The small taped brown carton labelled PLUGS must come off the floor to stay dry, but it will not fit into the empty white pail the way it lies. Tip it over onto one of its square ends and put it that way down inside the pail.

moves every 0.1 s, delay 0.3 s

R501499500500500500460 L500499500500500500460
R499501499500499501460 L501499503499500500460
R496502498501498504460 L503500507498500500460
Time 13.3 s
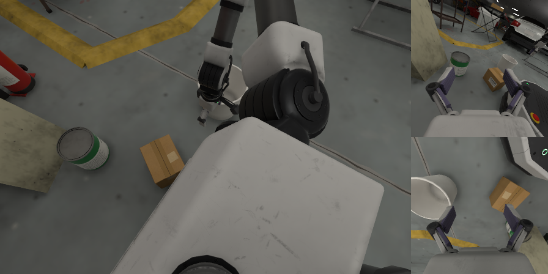C567 R506673344500600500447500415096e528553383 L357670219509507599594465494096e373591174

R491505496501495508460 L505501515496500501500
R485507494500493512460 L507501523494500501500
R481509491500491515460 L510500530492500501500
R478509490500490517467 L512500532490499501460
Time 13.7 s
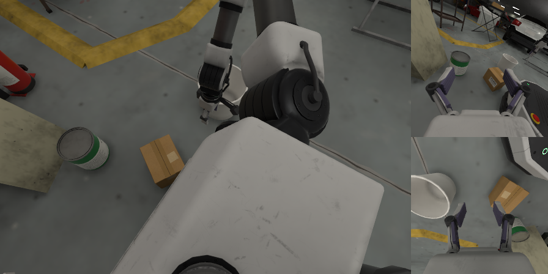C567 R505673344497600501448499414046e527554383 L358670221509508599594465495096e373590175

R477508488500489518500 L513500533489499501460
R477508488500490519500 L512498533489498501460
R477509488500491519500 L512498533489498501460
R478512488499491520500 L512498533489498501482
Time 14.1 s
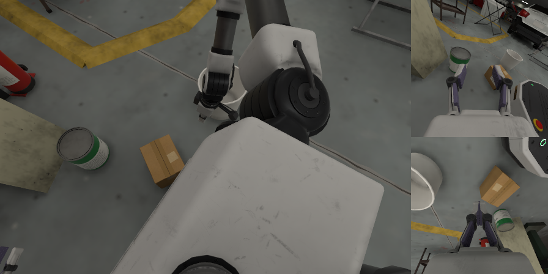C567 R497677341479598499460491409000e522558383 L362671232507519598594466500051e371584181

R479518488497492521500 L512499533488498501500
R481525488495493521500 L512498533488499501500
R484532490493493521500 L513497532489500501500
R486537491492493521500 L514495533489500500500
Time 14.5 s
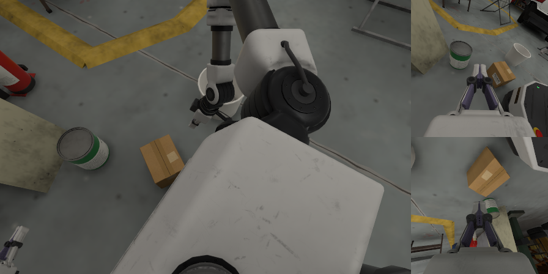C567 R488681336456590495475482405000e513566383 L366671245504533594594468507000e370575190

R489537492491494520500 L514494531489500500500
R491532492491494519500 L515492529489500500500
R494523493493495516500 L513492522492500500500
R496514495495496512500 L510493516494500500500
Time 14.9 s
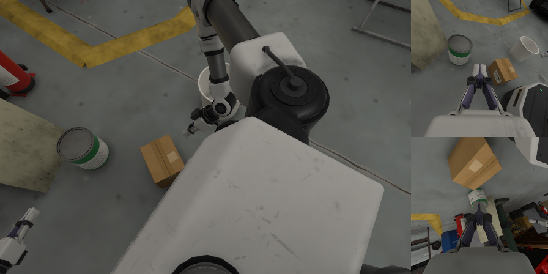C567 R482694333435574483489469405000e502583379 L371670258503547588595470513000e372567203

R498507497497498508500 L506496508496500500500
hold
R500500499
hold
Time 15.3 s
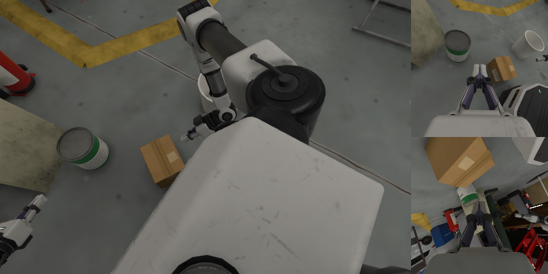C567 R479703330424558472503459409000e496602372 L375667266503557582595472516000e376558216

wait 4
R500498499 L501498499
hold
hold
hold
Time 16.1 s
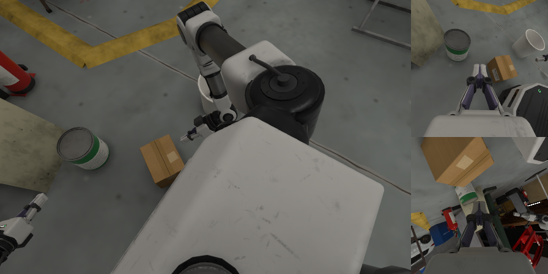C567 R479703330423557472503459409000e496602371 L375667266503558582595472516000e376558216

R500500500 L500500500
R500504500e500504500 L500504500e500506501
R500510500e500510500 L500510500e500513501
R501518500e500518500 L501518499e500520500
R501524500e499524498 L500524499e500526501
R500529499e497529496 L500529499e500531502
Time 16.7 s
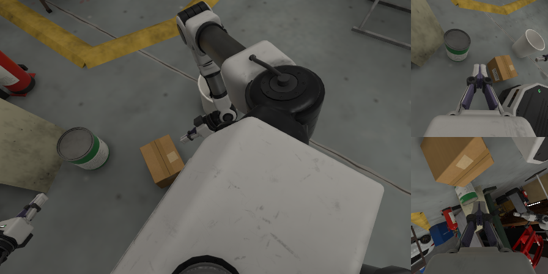C567 R479703330423557472503459409000e495602372 L375667266503557582595472516000e376557216

R500528499e497528497 L500528500e500530502
R500524499e499525499 L501525500e500527501
R501522500e500522501 L501522500e500524500
R500523500e500523500 L500523499e500525500
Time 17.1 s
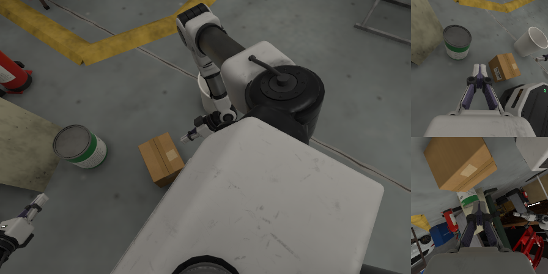C567 R479704330423557472503459409000e495604371 L375668266503558582595472516000e376559217

R500524500e499524500 L500523499e500525500
R500524500e499524500 L500523499e500525500
R500523500e500523500 L501522500e500524500
R500523500e500523500 L500523500e500526501
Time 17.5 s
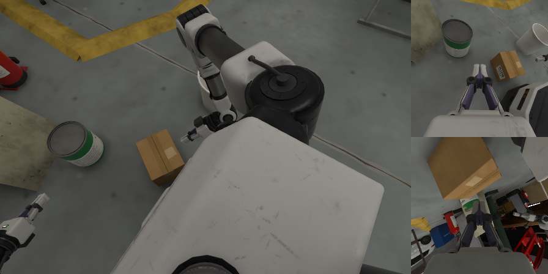C567 R479704330423557472503459409000e495604371 L376669266503557582595472516000e376559217

R500522500e500523500 L500523500e500525501
R500519500e501519502 L500519499e500522500
R500513500e502514503 L501513499e500515499
hold
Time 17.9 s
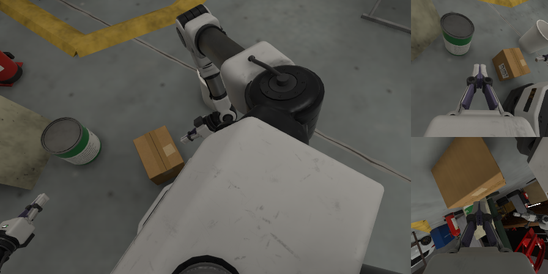C567 R479704330423557472503459409000e495604371 L375669266503557582595472516000e376559217

hold
hold
hold
L500500500
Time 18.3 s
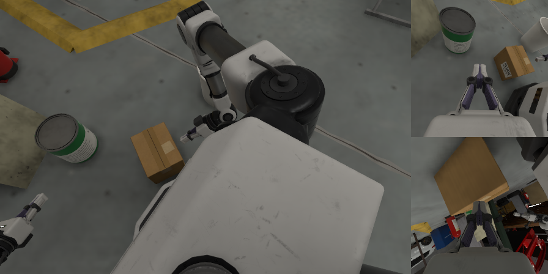C567 R479702330423557472503459409000e496602372 L376667266503558582595472516000e376557216

hold
R500504499
R500510499
R499521498
R498531498500499499500
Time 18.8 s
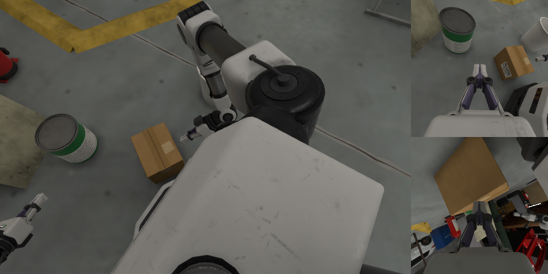C567 R479703330423557472503459409000e496602372 L375667266503558582595472516000e376557216

R497538497
R495540497
R492534494
R488524491501499500500
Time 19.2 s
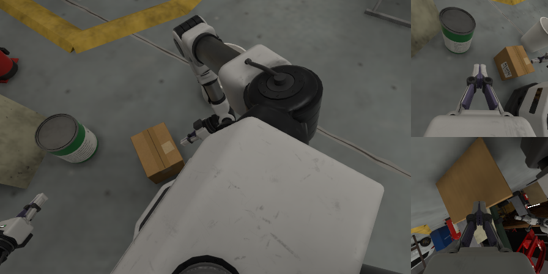C567 R479712330423557471504459409000e493609367 L375667266503558582595472516000e376557217

R484513484501498500500
R480505477501496499500
R476500472500494499500
R475498470500493500500
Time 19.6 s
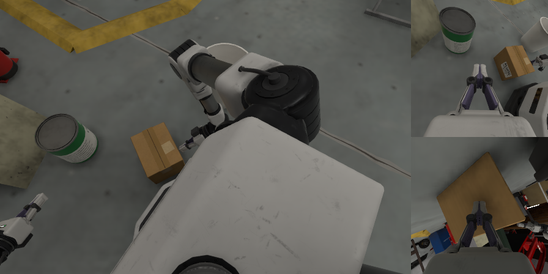C567 R475724327424557470505459409000e489621358 L375667266503558582595472516000e376557217

R474497470500493500500
R473497470500493500500
R472497472500492500500
R470497473500492500500
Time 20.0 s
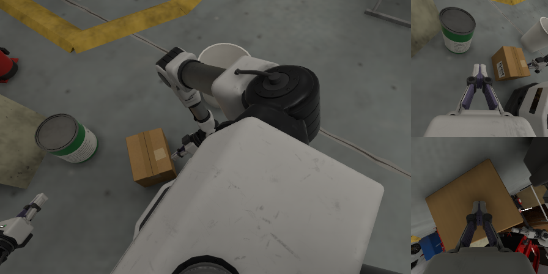C567 R466724316426557464512459410000e480621352 L376667266503558582595472516000e376557217

R470498475500493500500
R471498478500493500500
R476498483500494500500
R481498489500496501500
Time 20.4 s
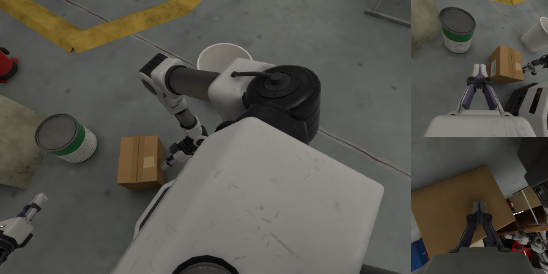C567 R455724306431558457521459411000e470619344 L376667266503558582595472516000e377557217

R490499494
hold
hold
hold
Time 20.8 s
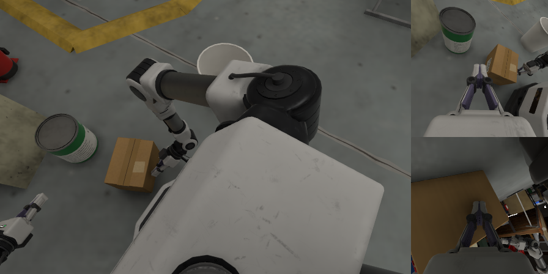C567 R447723300433557452527459413000e464617338 L376667266503557582595472516000e377557217

R504497502500499500500 L504502502
R508492505499499499500 L509506505500501500500
R513482513498500498500 L518512510500502500500
R515472519496501497500 L524517514500503501500
R513462525495502498500 L529521517500503501500
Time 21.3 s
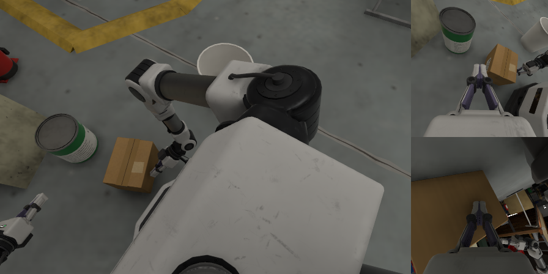C567 R446723300433557452527459413000e463617337 L376667267503557582595472516000e377558217

R507457527494503498500 L530522518500503500500
R495454529495505499500 L531523518
R484456529497506499500 L531522517500502500500
R473458527498507500500 L531522516
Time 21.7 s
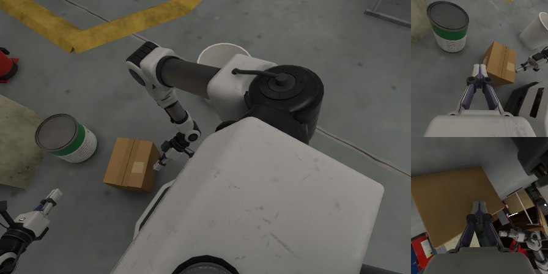C567 R452714306435558451525455414000e465608347 L384673271506558582595472513000e380563226

R467459524499507499500 L531522516501501500500
R464459522499506499500 L532522517501501500500
R464460522499505499500 L531522517500502500500
R463463523498505499500 L531521517
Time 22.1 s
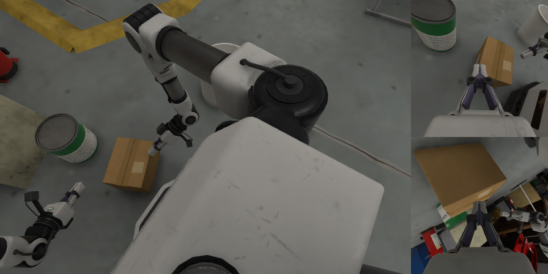C567 R447697317432556453517451415000e467591356 L395682278508558581595472510000e386573237

R462464524498504499500 L531522517500502501500
R463464524499504499500 L531521516
R468465522499504499500 L529519515
R476471516500504500500 L523514511
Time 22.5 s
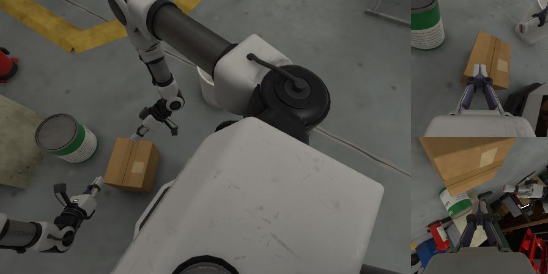C567 R433682325430557458510449415000e464573357 L407691285510558581596472508000e394582247

R485479510500503500500 L516509507501501500500
R493488504 L508504503
hold
R500499500
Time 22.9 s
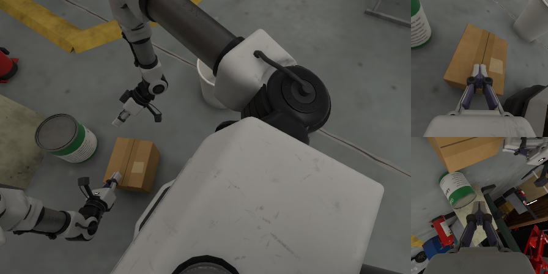C567 R420670334428558461505447415000e464560356 L418699291510557581596472507000e403590253

hold
hold
L499505500499500500500
L499511500
L499515500
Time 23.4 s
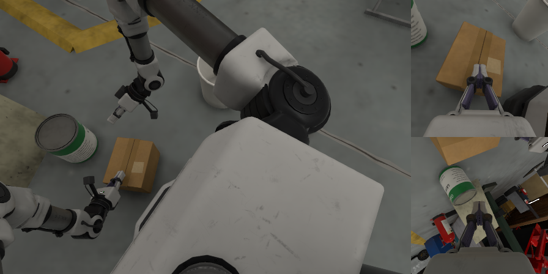C567 R419667335428558462503448415000e464557355 L420700292511557581596472506000e404592254

L500513499
L500509498
L500507496
L499505491
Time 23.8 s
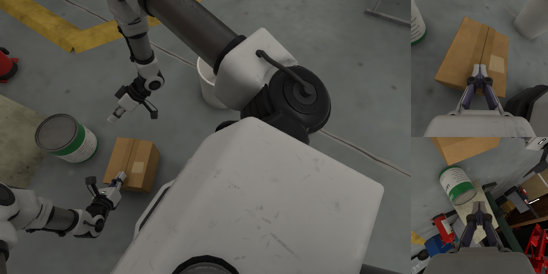C567 R419667335428558462503448415000e464557355 L420704292511557581596472506000e404595253

L498503485
L497502478
L497503475
L497504472
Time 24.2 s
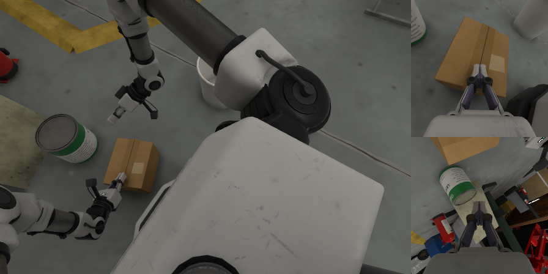C567 R418667335428557462503448415000e464557355 L419705290511556582596472506000e403597252

L496506472
L496508471
L496510472
L496512473
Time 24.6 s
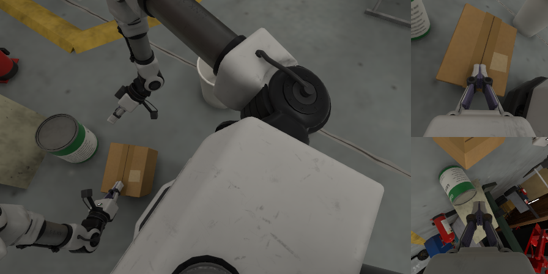C567 R418667335428557462504448415000e464557355 L418704281512556582596472506000e398597247

L496513474
L496514475
R500499499 L497515476
L497516478
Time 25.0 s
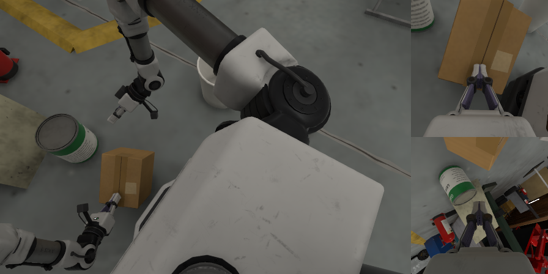C567 R418667335428557462503448415000e464557356 L416706270512557582596472506000e392599239

L497517478
L497515478
L496512477
L496508476
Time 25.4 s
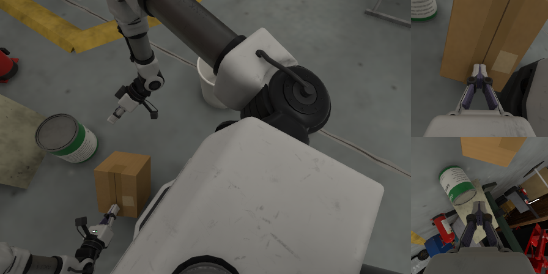C567 R419667335428558462503448415000e464557355 L415710261512557581596472506000e389604231

L497505476
R500499500 L497504478
L497505480
L497506481
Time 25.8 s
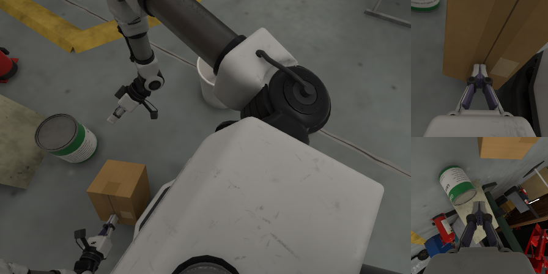C567 R419667335428558462503448415000e464557355 L414715252511557581596472506000e387609222

L498506482
L498505483
L498504485
L497503485
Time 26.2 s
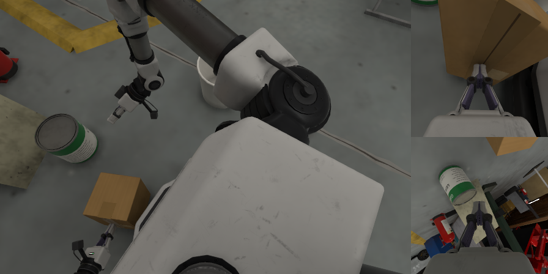C567 R419667335428558462503448415000e464557355 L413717244511558581596472506000e385612215

L498502486
L499501489
L500500495
hold
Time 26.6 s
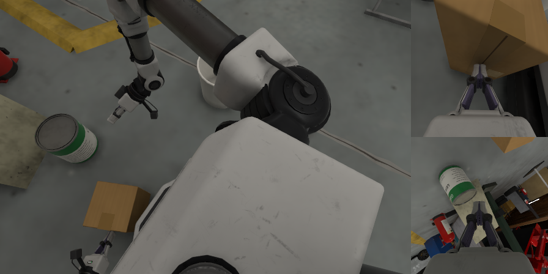C567 R419667335428558462503448415000e464557355 L412719238511557581596472506000e384614210

hold
hold
R506501505501502500540 L497495498
R514502511502504500540 L494489497501499500500
R526504521505507499540 L488480495501498500500
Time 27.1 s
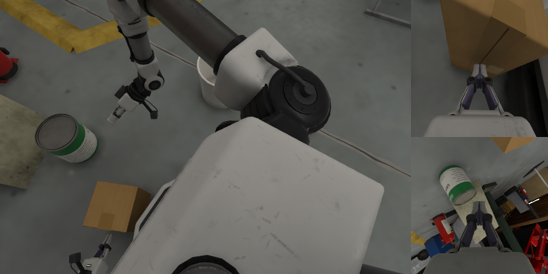C567 R419667335428558462503448415000e464557356 L412719236511558581596472506000e384614207

R535506529507510499537 L484473494502497500500
R542506535508511499500 L481467495501497501500
R546506537509512499500 L479465498501497501500
R547506537509512499500 L478465503
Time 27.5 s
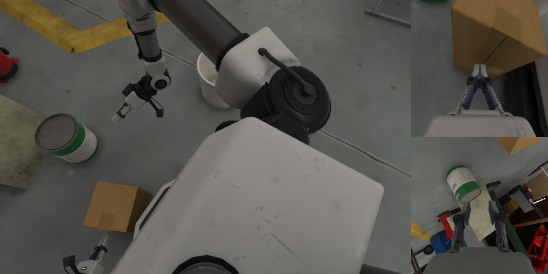C567 R425668341426560469498451413049e468557360 L409714235510557582596472508000e381611205

R548507536509512498500 L478466507500499500500
R549509534508512497500 L478467512500499499500
R550510533507512497500 L479468515
R550513532506513496500 L480471520500499500500
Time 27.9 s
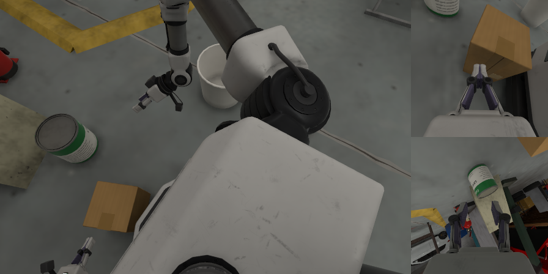C567 R442670355423562487484461409051e486559372 L401701234506556582596473511000e375598200

R548513533505513496500 L480473524500498500500
R547513536506513497500 L480476529501498500500
R545511539508512498500 L480478530
R545510541510512498500 L480479530501499500500
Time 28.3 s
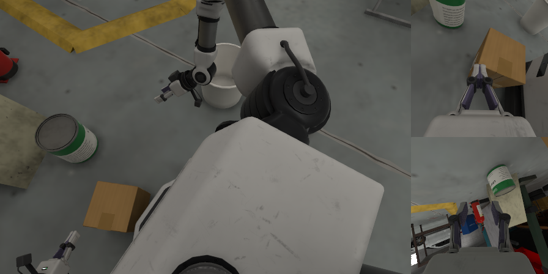C567 R461675367425566505468470410051e509562381 L393689241505557582595473513000e372584199

R545508540510511497500 L481478529
R546508539510511497500 L481476528500499499500
R547510537510511496500 L482474527
R546514531509510494500 L483474525500499500500
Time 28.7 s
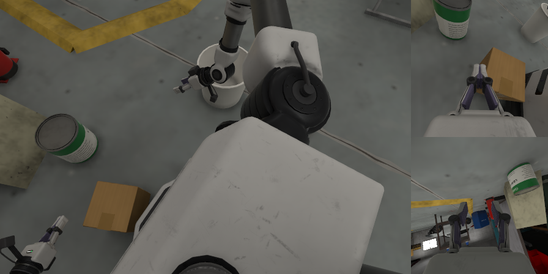C567 R478679382429566523454480414051e530567384 L385681252504556582595472514000e372574207

R543516524508509492500 L485475522499499501500
R533515515505506492500 L488480517
R522512508503504493500 L492485511
R510507503 L496493505
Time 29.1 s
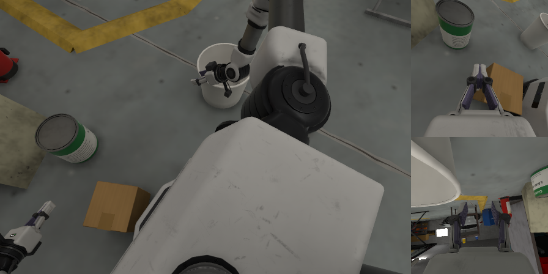C567 R497685396438567541441494420051e546572383 L377671263504557582595472516000e375561215

hold
L500499500
R500498500500501500500
hold
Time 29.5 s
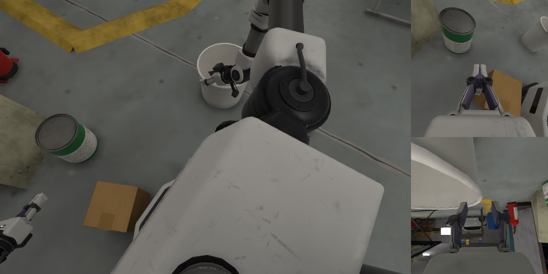C567 R503689398443569545438500421051e546574383 L375667266503558582595472516000e376557216

hold
R501505500
R500511500
R500520500500500499500
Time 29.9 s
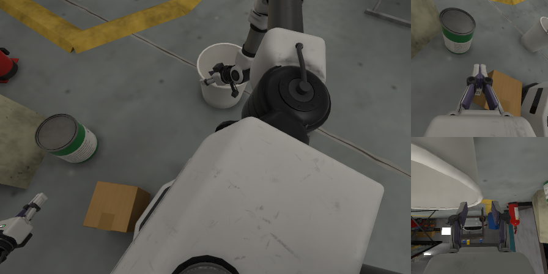C567 R503689398444569545437500422051e545574383 L375667266503558582595472516000e376557216

R499523500
R500521499
R500516499
R500508499
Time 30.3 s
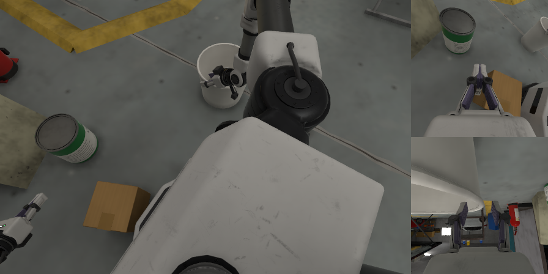C567 R503694398444570545437500422051e537577384 L375667266503558582595472516000e376557216

hold
hold
R500499500500500500460
R500499500500500500460
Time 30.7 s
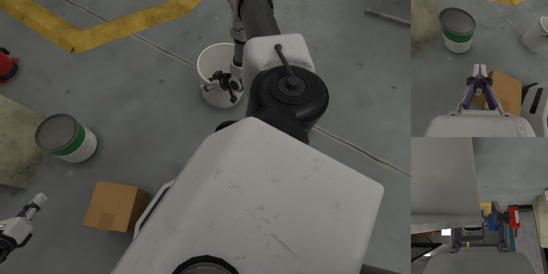C567 R503700398444570545437500422051e527584383 L375667266503558582595472516000e376557216

R500499500500500500460
R500498500500500500465
R500499499
hold
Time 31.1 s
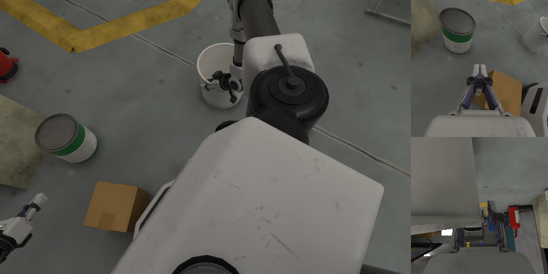C567 R503700398444570545437500422023e526584383 L375667266503558582595472516000e376557216

hold
hold
R495498495497499503500
R490497490497497503500
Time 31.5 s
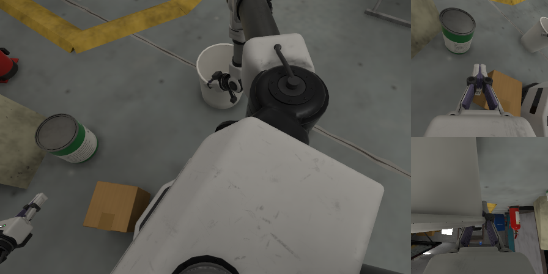C567 R503700398446570547437503422004e526584383 L375667266503558582595472516000e376557217

R481495481496495504500
R474495473495492504500
R466494465495490504500
R461495461495488504500
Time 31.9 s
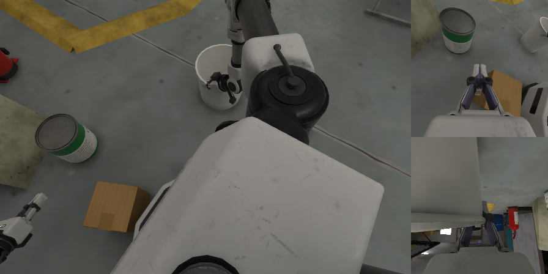C567 R501699396445570546439504421004e525584383 L375667266503558582595472516000e376557216

R458495458495487504500
R459497458496487504500
R458498457496487504500
R459498458496487503500
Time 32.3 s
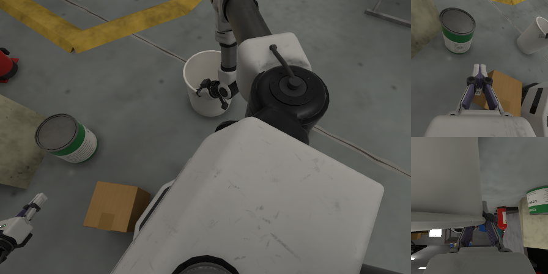C567 R489698383440570538448502414004e516583382 L375667266503558582595472516000e376557217

R458499457496486503500
R458499458496486503500
R458500457497486503500
R458499459496487503500
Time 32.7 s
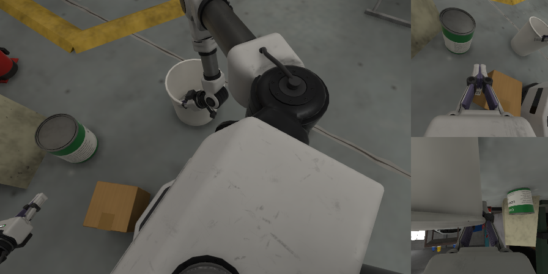C567 R473697368435571527462501407004e498585377 L375667266503558582595472516000e377557217

R458499458496486503500
R458499459496486502500
R458499459496486503500
R457499459496486502500
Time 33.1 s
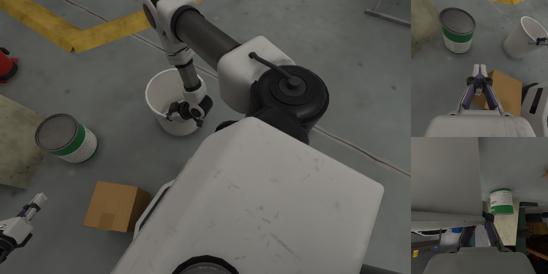C567 R457697352431571516478501403004e478586367 L375667266503558582595472516000e377557217

R457500459496485502500
R457501460496485502500
R458502460496485502500
R459503461495486502500
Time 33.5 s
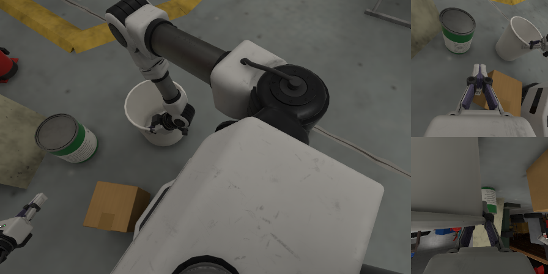C567 R441697337429571505494501400004e461585353 L375667266503558582595472516000e377557217

R462504464495486501500
R467505469495488501500
R475504477494490501500
R483503484494493501500
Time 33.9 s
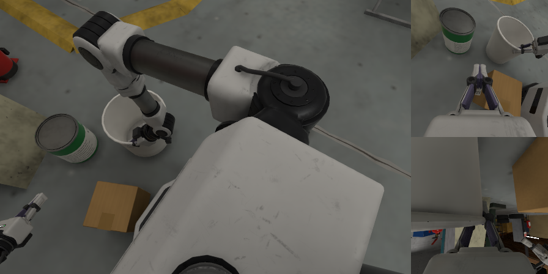C567 R426698322429570494510502401004e449583336 L375667267503557582595472516000e377557217

R492502491
R497501495494496500500
hold
R500500499
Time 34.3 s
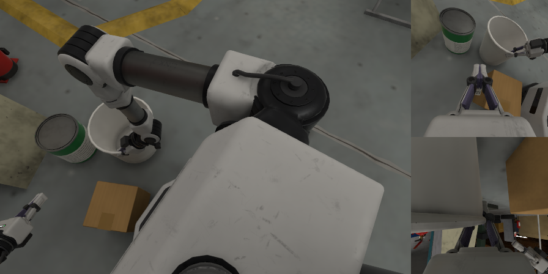C567 R417699314430570488519502402005e445584327 L375667267503557582595472516000e377557217

hold
R501500499494498500534 L504501497500501500500
R502500499 L509505493500503500500
R502499500 L518511485501506499500
R502497501 L529518476502511499500
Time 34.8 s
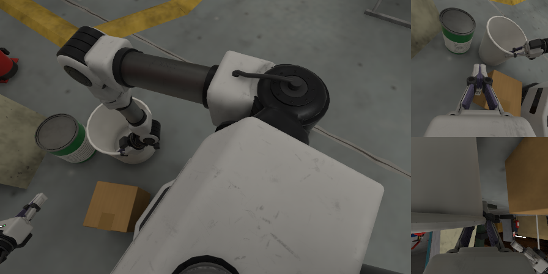C567 R416699314430570487520502402005e444584326 L375667267503557582595472516000e377557217

R500494500 L538525468503514499500
R499491500 L542529464504516498500
R498483499498499500500 L544530462505516498500
R499472497 L544530462505516498500
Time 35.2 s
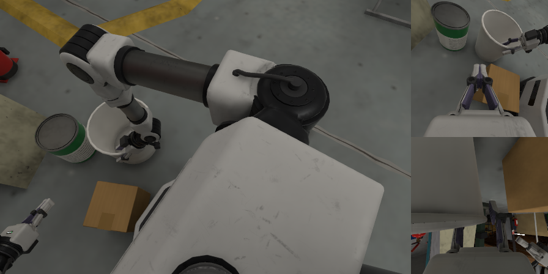C567 R417699314430570483522498402040e445584328 L382671261510556582595471508000e375561213

R502465490496497501460 L543530464504514498500
R505466479492495502500 L542531467503513499500
R508478470488492502500 L535527474503510500500
R508490465485491502500 L527522481502508500500
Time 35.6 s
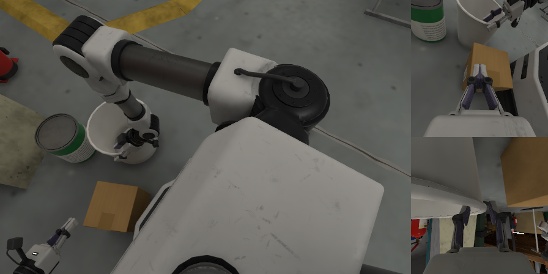C567 R417694313431570481522496403040e444578328 L398682248527551582594470487000e372576205

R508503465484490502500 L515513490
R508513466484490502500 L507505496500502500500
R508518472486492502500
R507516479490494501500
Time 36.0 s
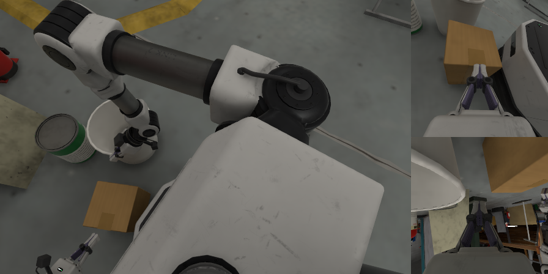C567 R419684304431565467530485406000e443571326 L411693237539547579591470473000e374591201

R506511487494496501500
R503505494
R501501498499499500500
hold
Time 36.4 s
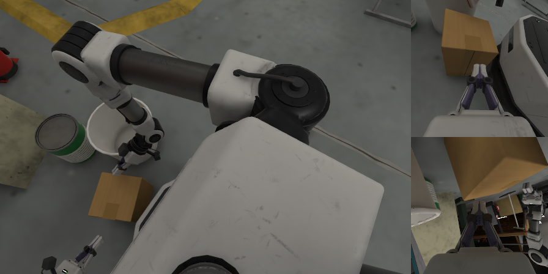C567 R421690292435556449540469414000e444582326 L413694236540547579591470471000e374593201

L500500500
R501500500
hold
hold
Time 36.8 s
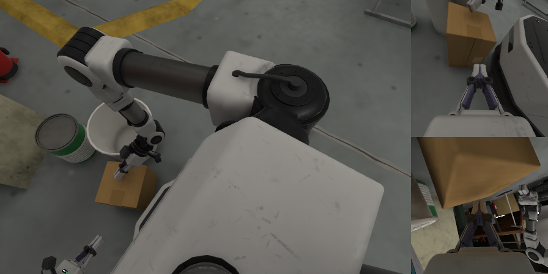C567 R422691291436555447542467415000e444584326 L413694236540547579591470471000e374592201

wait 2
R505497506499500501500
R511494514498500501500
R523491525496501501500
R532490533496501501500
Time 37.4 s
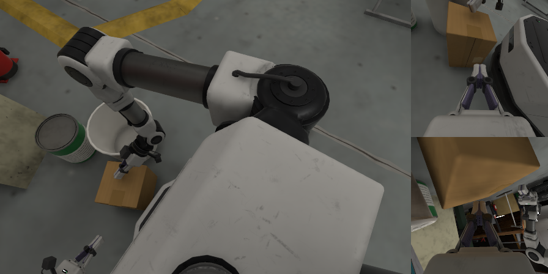C567 R422691291436555447542467415000e444584326 L413694236541547579591470471000e374593201

R540496536496500501500
R542505535497499500500
R541520530498497499500
R536533526499497497500
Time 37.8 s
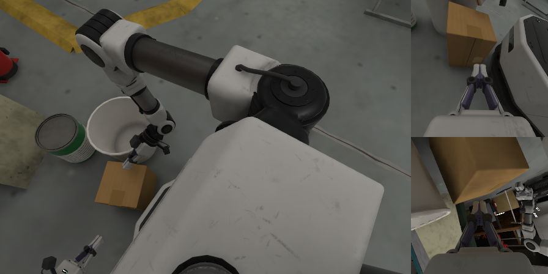C567 R431688301434552445542464416000e450583338 L413694236540547579591470471000e374593201

R525547519500499494500
R512554511500503492500
R496556501501508493500
R485551494501511495500
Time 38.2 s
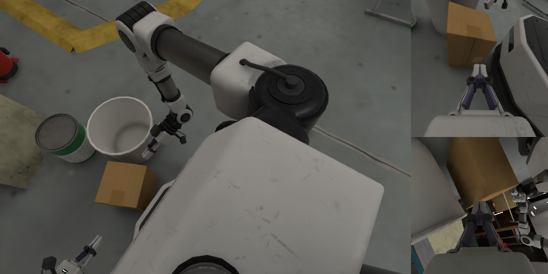C567 R446697312437551442543461419000e464590354 L413694236540547579591470471000e374593201

R480539486502511498500
R482527480502508500500
R489515473501503500500
R498507468501497500500
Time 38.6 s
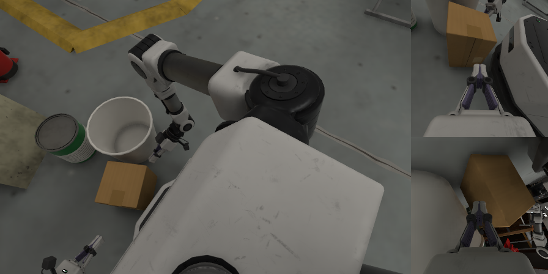C567 R444717313436556448532458415000e466607349 L413694236540547579591470471000e374593201

R503504463501492500500
R506504460501488500500
R504504460500487500500
R502502463500488500500
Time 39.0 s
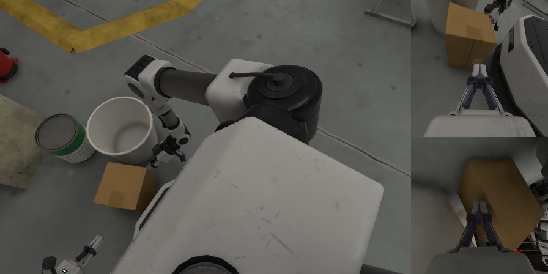C567 R441723302435557449531459414000e463615339 L413694236540547579591470471000e374593201

R500501471500490500500
R499500480500493500500
R499500490
hold
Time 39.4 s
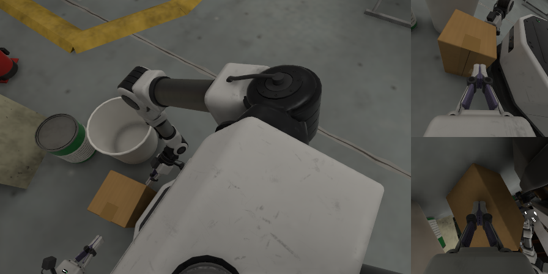C567 R443724288444557440544459420000e459617331 L413694236540547579591470471000e374593201

hold
hold
R500496504 L499501501500503500500
R500492509501500500500 L497505503500506500500
R496481517504502501500 L493511506500511500500
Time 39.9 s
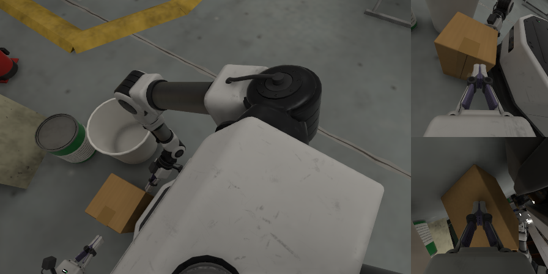C567 R442725284447557437548459422000e457617328 L413694236540547579591470471000e374593201

R491470520506504501500 L491515508500514500500
R483461519509506502500 L490518511500517500500
R479460513510507501500 L491518513500517501500
R481467506509506501500 L493514512499514501500
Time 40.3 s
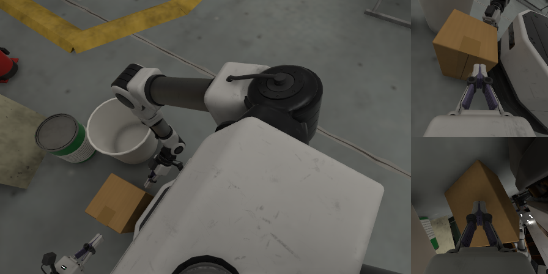C567 R441720288446559440547462420000e457613330 L411697237548546574587470462000e375594203

R487477501507504500500 L495510508499509501500
R494488499
L500501502
L501499501500500501500
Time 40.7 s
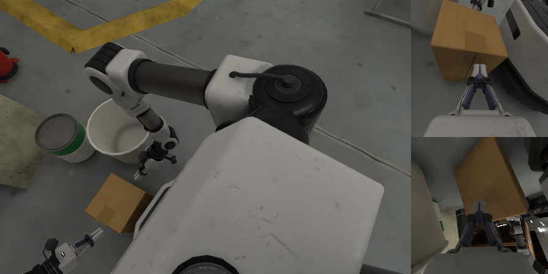C567 R435706293441565452540472413000e449597330 L408704242563547563578469445000e378600211

hold
R500499500
R499500499 L500500501500500500500
R498501496500500501500 L501502503
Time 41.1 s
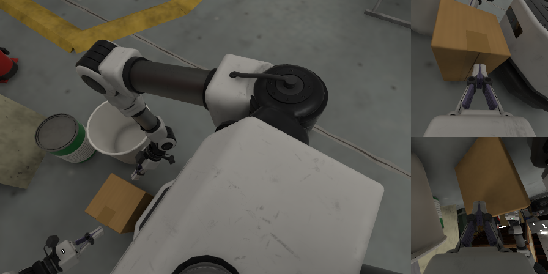C567 R434705293440566454539474412000e447593328 L408705242564547561577470443000e379601212

R497502492500501501500 L503502506500501500500
R496501490 L505501508
R495500490 L505500509
R496499492 L504500509
R498499494 L503499506
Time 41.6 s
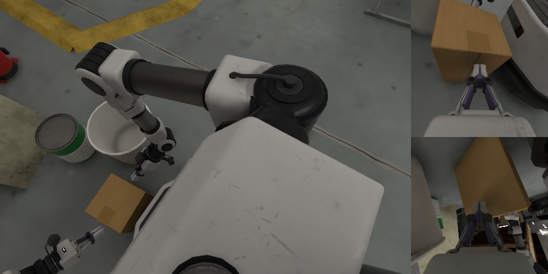C567 R433705291440565454539474412000e447594326 L408705244564547561576470443000e380601213

R498499495
hold
hold
R497498495 L504498505
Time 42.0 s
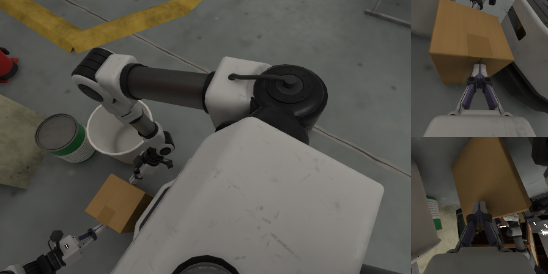C567 R432705289439566455538474411000e446594323 L409705246564547560576470443000e380601215

R497496494 L504495507
R497489494 L505489509
R497482494 L505482510
R496472496 L505472511
R495464497 L504463512
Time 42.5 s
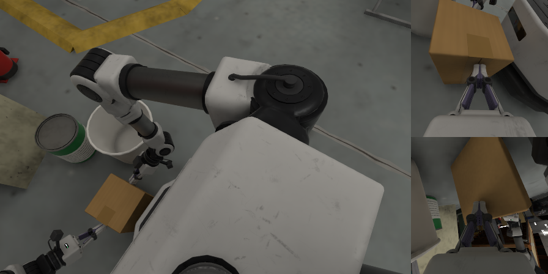C567 R432705288439566455538474411000e445593323 L409705246564548560576470443000e380600215

R495455499 L504453513
R495449500 L504446514
R496444501 L505442515
R495442501 L505441515
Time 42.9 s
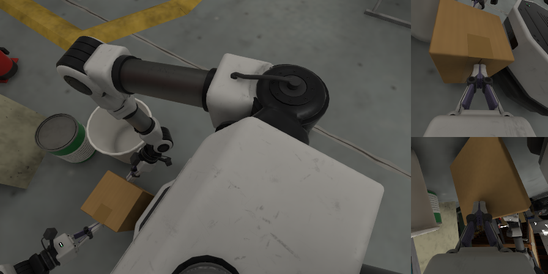C567 R432695289439566456537475411000e443584322 L409696248564548560577470443000e378591216

R495441501 L504439515
R495442502 L504440515
R495444504 L504442517
R495448507 L505446520
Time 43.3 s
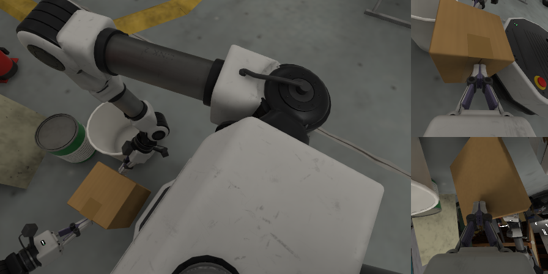C567 R431674292440566456537475411000e442563321 L409675251563549560577470443000e375570216

R494455512499497502500 L504454525501499499500
R493464518 L504462530
R492474526499497501500 L504473537501498498500
R492483531499497501500 L504481543502498499500
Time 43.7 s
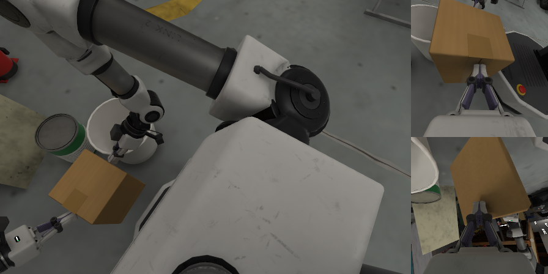C567 R431653296440566456537474411000e447540320 L408653255564548560577470443000e378549214

R491491537500497501500 L504490549502497499500
R491496541500496501500 L503495553502497500500
R491499542500496501500 L503498554501496499500
R491500543500496501500 L503499555501496499500
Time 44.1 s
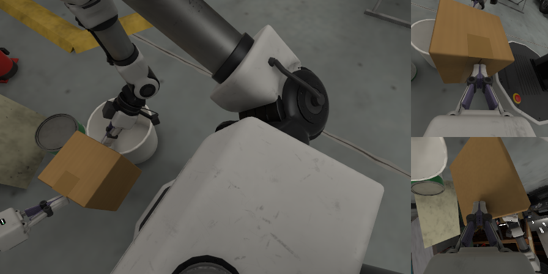C567 R430642307441566454540474412000e459527333 L408642265563548561577469444000e384539222

R491500543500497501500 L503499555501496499500
R491500542500497501500 L503499555502496500500
R492500542500497500500 L503499554
R492501541500497500500 L502499554502496500500
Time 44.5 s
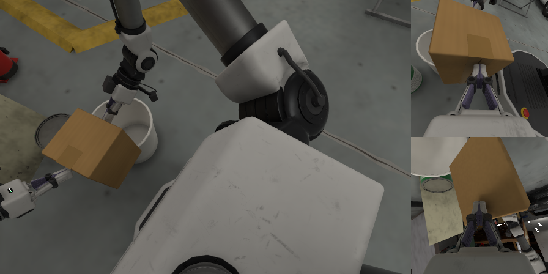C567 R427641325442565451543474414000e473528351 L407641282561548563579469447000e392539237

R492502539500497500500 L502500553
R492504536500497501500 L501502550502497500500
R493505531 L502504546502497500500
R494507526500498500500 L502505540
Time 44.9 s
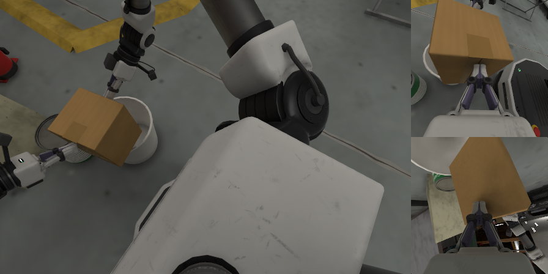C567 R425641344444565449546474415000e483532361 L407641300559548565581469450000e400543248

R495507518 L502505533
R496507511 L502505527
R497506504 L503504520501499500500
R497505499 L503503515
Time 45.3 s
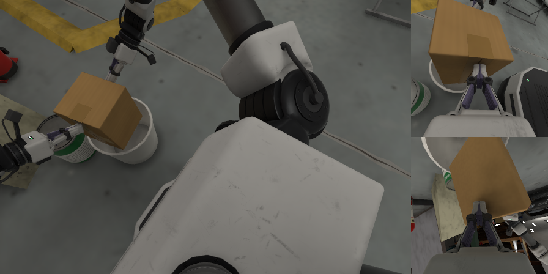C567 R423642359445565448548474416000e485538366 L406643315557548567582469452000e405548254

R497503495 L503501511
hold
hold
hold
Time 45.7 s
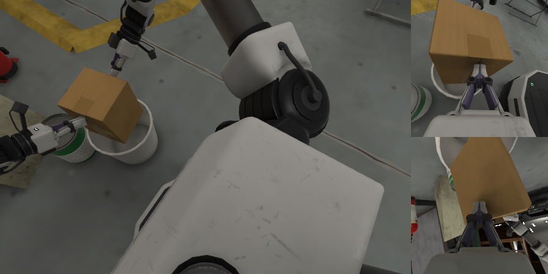C568 R422645365445566448548474416000e485542367 L405645321557548567582469452000e406552256

R499504490 L504502506
R499510489498498500500 L505507505
R499520489 L505517505500499500500
R498528490 L505525505
R498534490 L504532506
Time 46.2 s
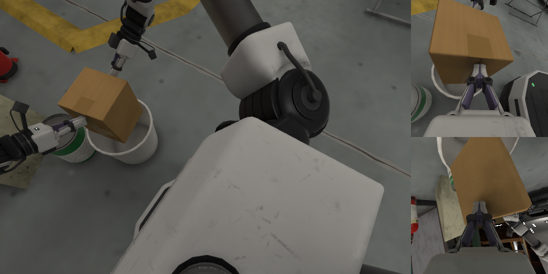C567 R422645366445566449548475416000e485542367 L405646321556548567583469453000e406553256

R498536490 L504535506
R498537490 L504536506
R499538491 L504536507
R498538491499499500500 L504536507
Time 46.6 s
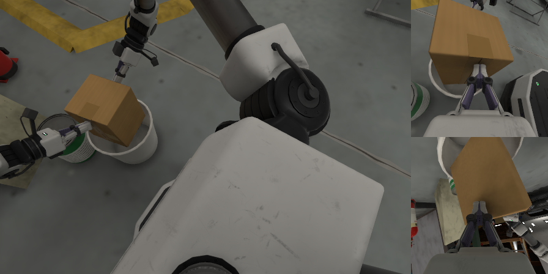C568 R422656365445565447549474417000e480553367 L406656321556548567583469453000e403563256

R498537491 L504536507
R498537490 L504535506
R498537491 L504534507
R498534491 L504532507
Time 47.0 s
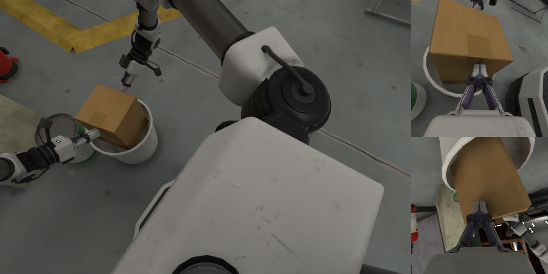C568 R423669365445565447549474417000e477563367 L406669321556548567583469453000e402574255

R498529491 L504527507
R498522490 L504521506
R498516491 L504515507
R497510491 L504509507
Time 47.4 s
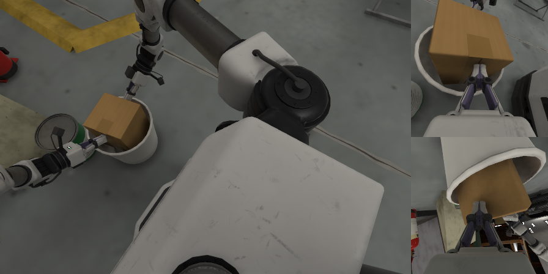C568 R423682365445565447549473417000e475576365 L406682321556548567583469453000e402588253

R497507491 L504505507
R497504491 L504502507
hold
hold
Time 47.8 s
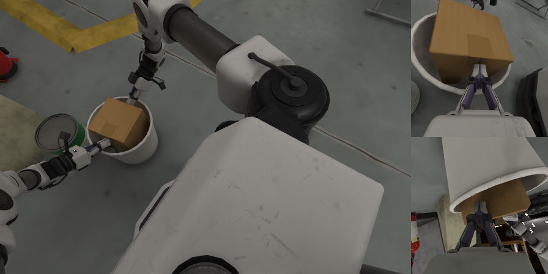C567 R423689365445565447549473417000e474584364 L405689320556548567583469453000e402597251

R499502494 L504499506
R500501497 L504499504
R502498502 L502499500
R504494508 L501498496
R505486514501501501500 L499496492
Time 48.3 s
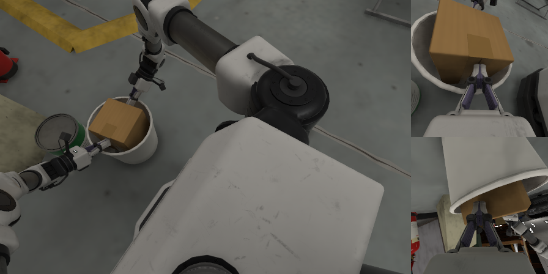C567 R422690365445565447549473417000e474585364 L405690321556548567583469453000e402598251

R505480518502503502534 L497492488
R503482515504507503500 L495486486
R500487512507510504500 L494480484
R496495508508514505500 L495477481
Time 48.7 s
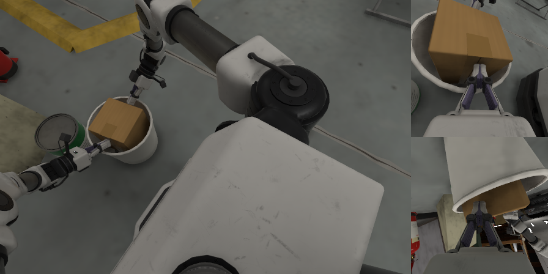C567 R424688368445564447549473417000e475584365 L406689319556548568583469453000e402596250

R494500506508516504500 L496476477500501500540
R491504505508518503500 L497476473500501499540
R489505503508518501500 L497477471499501499540
R486506500508518499500 L497478470499501499535
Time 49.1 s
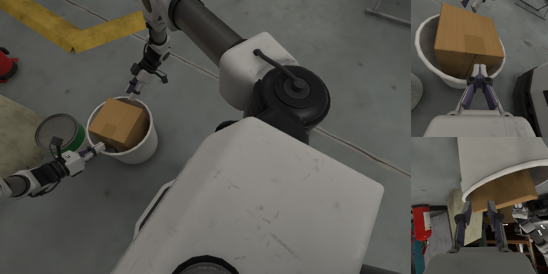C567 R424683373436565459540482410034e478576368 L403683314555548568583470454000e398587250

R484507498507518498500 L498478470500501500500
R483508496506517498500 L498478470
R485508495505516498500 L498480472
R489506496504513498500 L499484478
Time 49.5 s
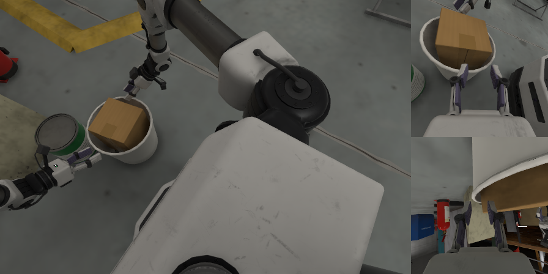C567 R419685375428566481518492402034e475574366 L402675303556548568583469454056e394575247

R494503497503509498500 L500489485
R497501498 L500494493
L500497497
hold
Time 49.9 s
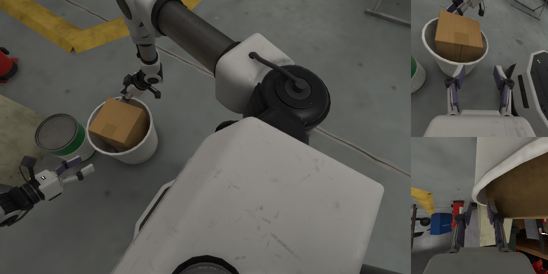C567 R414689373428569501497498400034e467574359 L401668293556548568583469454060e390566243

hold
hold
R500504502500501501500
R501510504
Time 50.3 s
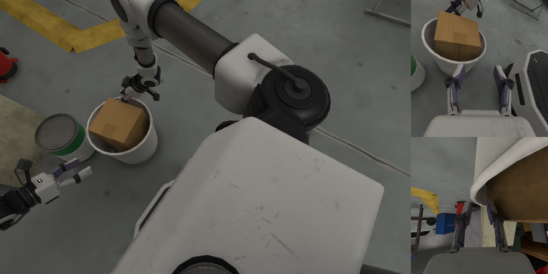C567 R413689373429570505493500400034e466574358 L401666291556548568583469453060e389564242

R502519505
R501522504501501500500
R501521502
R501515500
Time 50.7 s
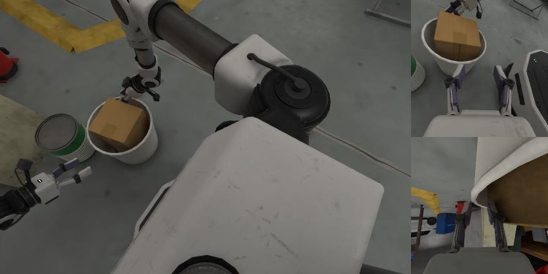C567 R413691374428569505493499400034e466577358 L401666291556548567583469453060e389564242

R501507500
hold
R500499500
R500499499500500500466
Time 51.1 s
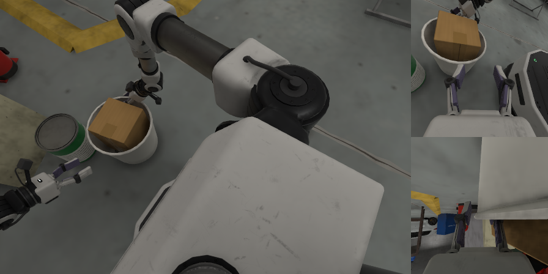C567 R414699375428569506492500400034e466585357 L401666291556548567583469453060e390564242

hold
hold
hold
hold
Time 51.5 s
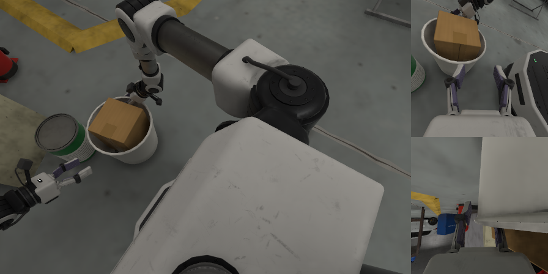C567 R414700375428569506492500400030e466586356 L401666291556548567583469453060e389564242

hold
R504498504502503499500
R510497508502504499500
R521495514503506499500
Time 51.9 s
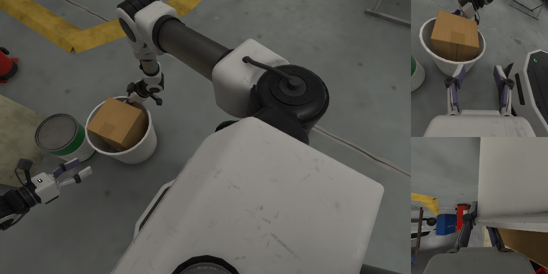C567 R414700374428569504493498400009e466586357 L401666291556548567583469453060e389564242

R530494518503506499500
R540494523502507499500
R545494525502507498500
R548493526501508499500
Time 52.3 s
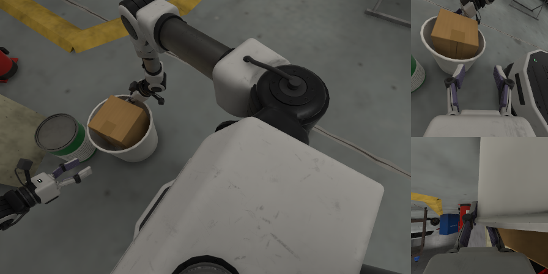C567 R419699378428569509487499401009e470584360 L401666291556548567583469453060e390564241

R549494526501509499500
R549495526501509499500
R549497525501509499500
R550498526500509499500
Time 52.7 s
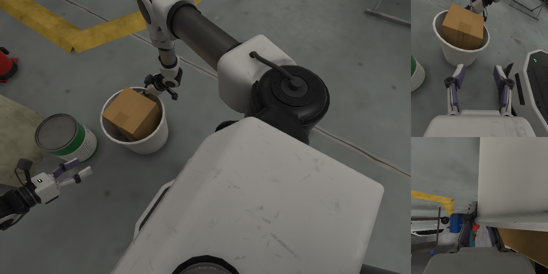C567 R434698386430569516479501402009e478582367 L401666291556548567583469453060e389564241

R550498526500509499500
R551498525501509499500
R550498524501509499500
R551498525501510499500
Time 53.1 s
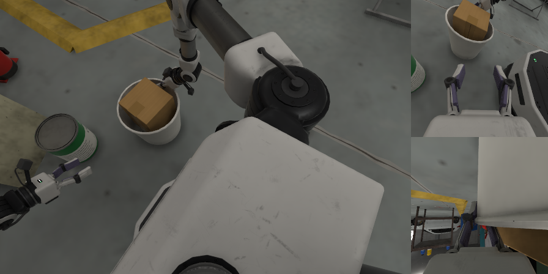C567 R452697396432569524467501406009e492581375 L401666291556548567583469453060e389564241

R550498525501510499500
R550498525501510499500
R550498524501509499500
R551498525501510499500
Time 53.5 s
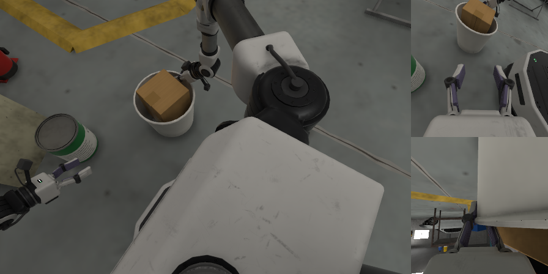C568 R472697406435570531456500410009e507581380 L401666291556548567583469453060e389565241

R551498524502510499500
R551498524502510499500
R551498524501510498500
R551498524501510498500
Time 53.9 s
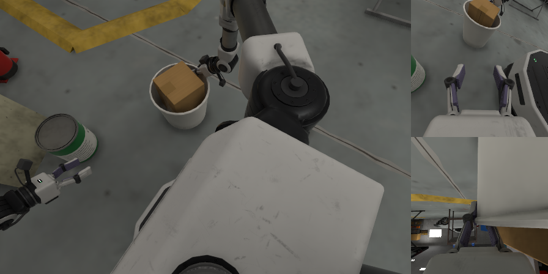C568 R491697415440570539446500416009e522581383 L401666291556548567583469453060e389565241

R551499524502510498500
R551499524502510499500
R551500524502510498500
R552501524502511498500
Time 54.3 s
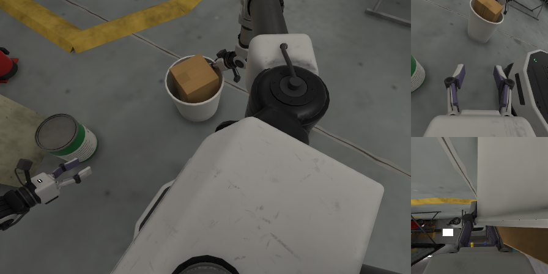C568 R513697425446570546435499424009e537583383 L401666291556548567583469453060e389565241

R550502523502510497500
R547503521502510497500
R540503518502508496500
R529503513503506497500
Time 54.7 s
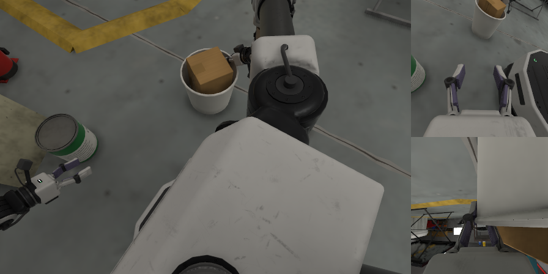C568 R529698433450569552427498432009e542586382 L401666291556548567583469453060e389565241

R520502510502504497500
R510500505
R505499503503502495500
hold
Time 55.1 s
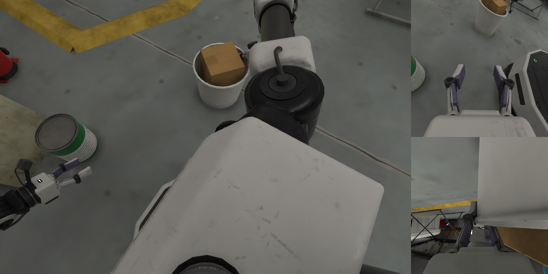C567 R545699440455570556420498440009e544592380 L401666291556548567583469453060e389565241

hold
hold
R501498500501501498524
R502498499
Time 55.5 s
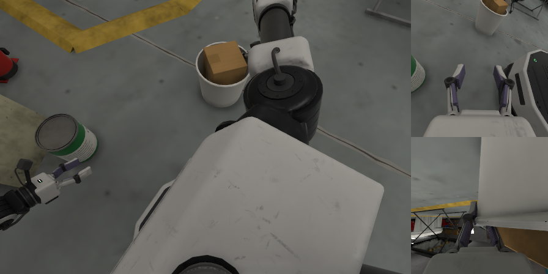C567 R547700441457569558419500441009e544594380 L401666291556548567583469453060e389565241

R502497499
R500496500
R500492502
R500486503500501499500
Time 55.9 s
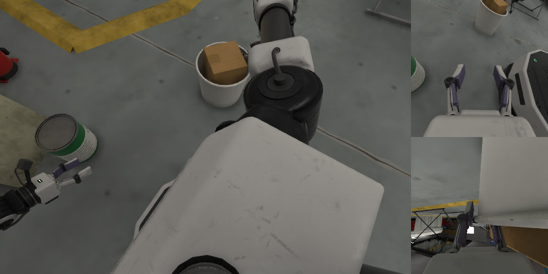C567 R548700441458569558419500441034e545594380 L401666291556548567583469453060e389565241

R501475503
R501466502
R500465499501499502500
R498470497502497504500
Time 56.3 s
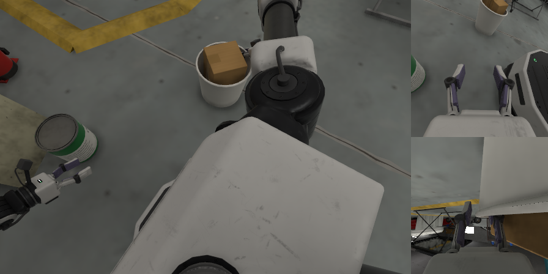C568 R548696442459570559419502442034e547590380 L401666291556548567583469453060e389565241

R497475496504495508500
R498476497505493512500
R498473497506491515500
R499470497505489517500
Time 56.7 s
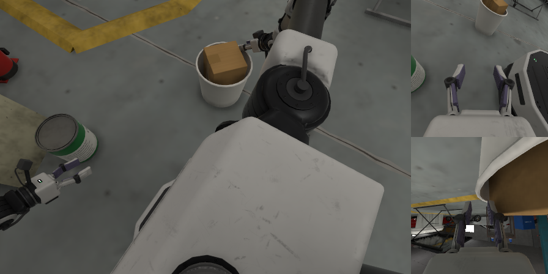C567 R547685442457568560419501441034e564577377 L401666291556548567583469453060e389565241

R499468495504487517500e517504490
R498467492502486516500e513504492
R498466490500485516500e514504492
R498466488499484515536e504501497
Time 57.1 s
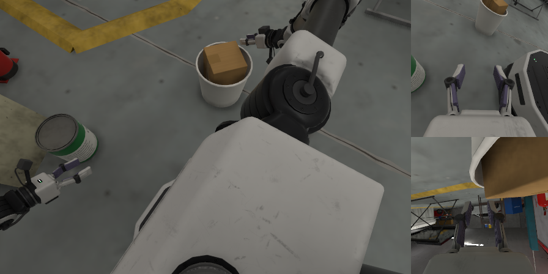C567 R546676442439554558427490432034e575578372 L401666291556548567583469453060e389565241

R499467487497484513500e493499504
R498469487496485511500
R498474489496488508500
R498481491496491505500
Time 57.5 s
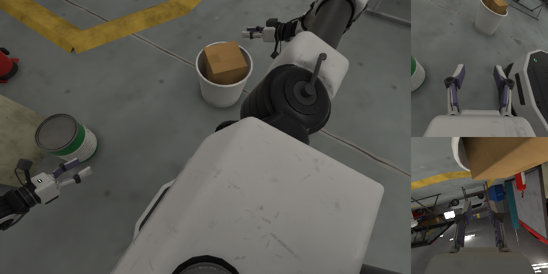C567 R546664439420540544445478420040e579579369 L401666291556548567583469453060e389565241

R499489494
R499493496
R500496497500499501500e498500501
hold
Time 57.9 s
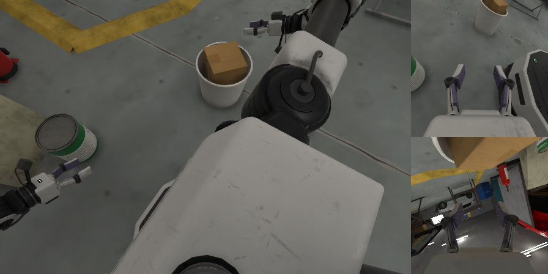C567 R545657436411535529460469414070e577578371 L401666291556548567583469453060e389565241

hold
hold
hold
hold
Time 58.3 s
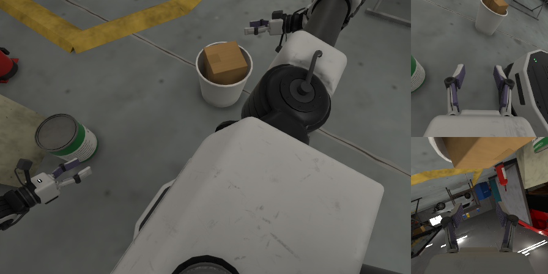C567 R546656435410534528460468414070e577578371 L401666291556548567583469453060e389565241

hold
hold
hold
hold
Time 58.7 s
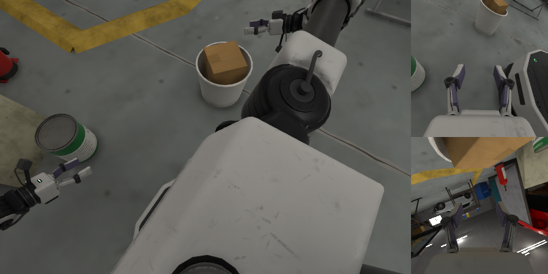C567 R546656435410534528461468414070e577578371 L401666291556548567583469453060e389565241

hold
hold
hold
hold
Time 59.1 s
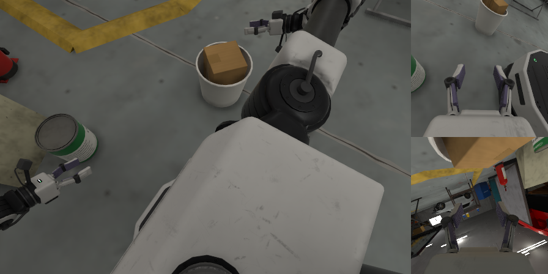C567 R546656435410534528461468414070e577578371 L401666291556548567583469453060e389565241

done
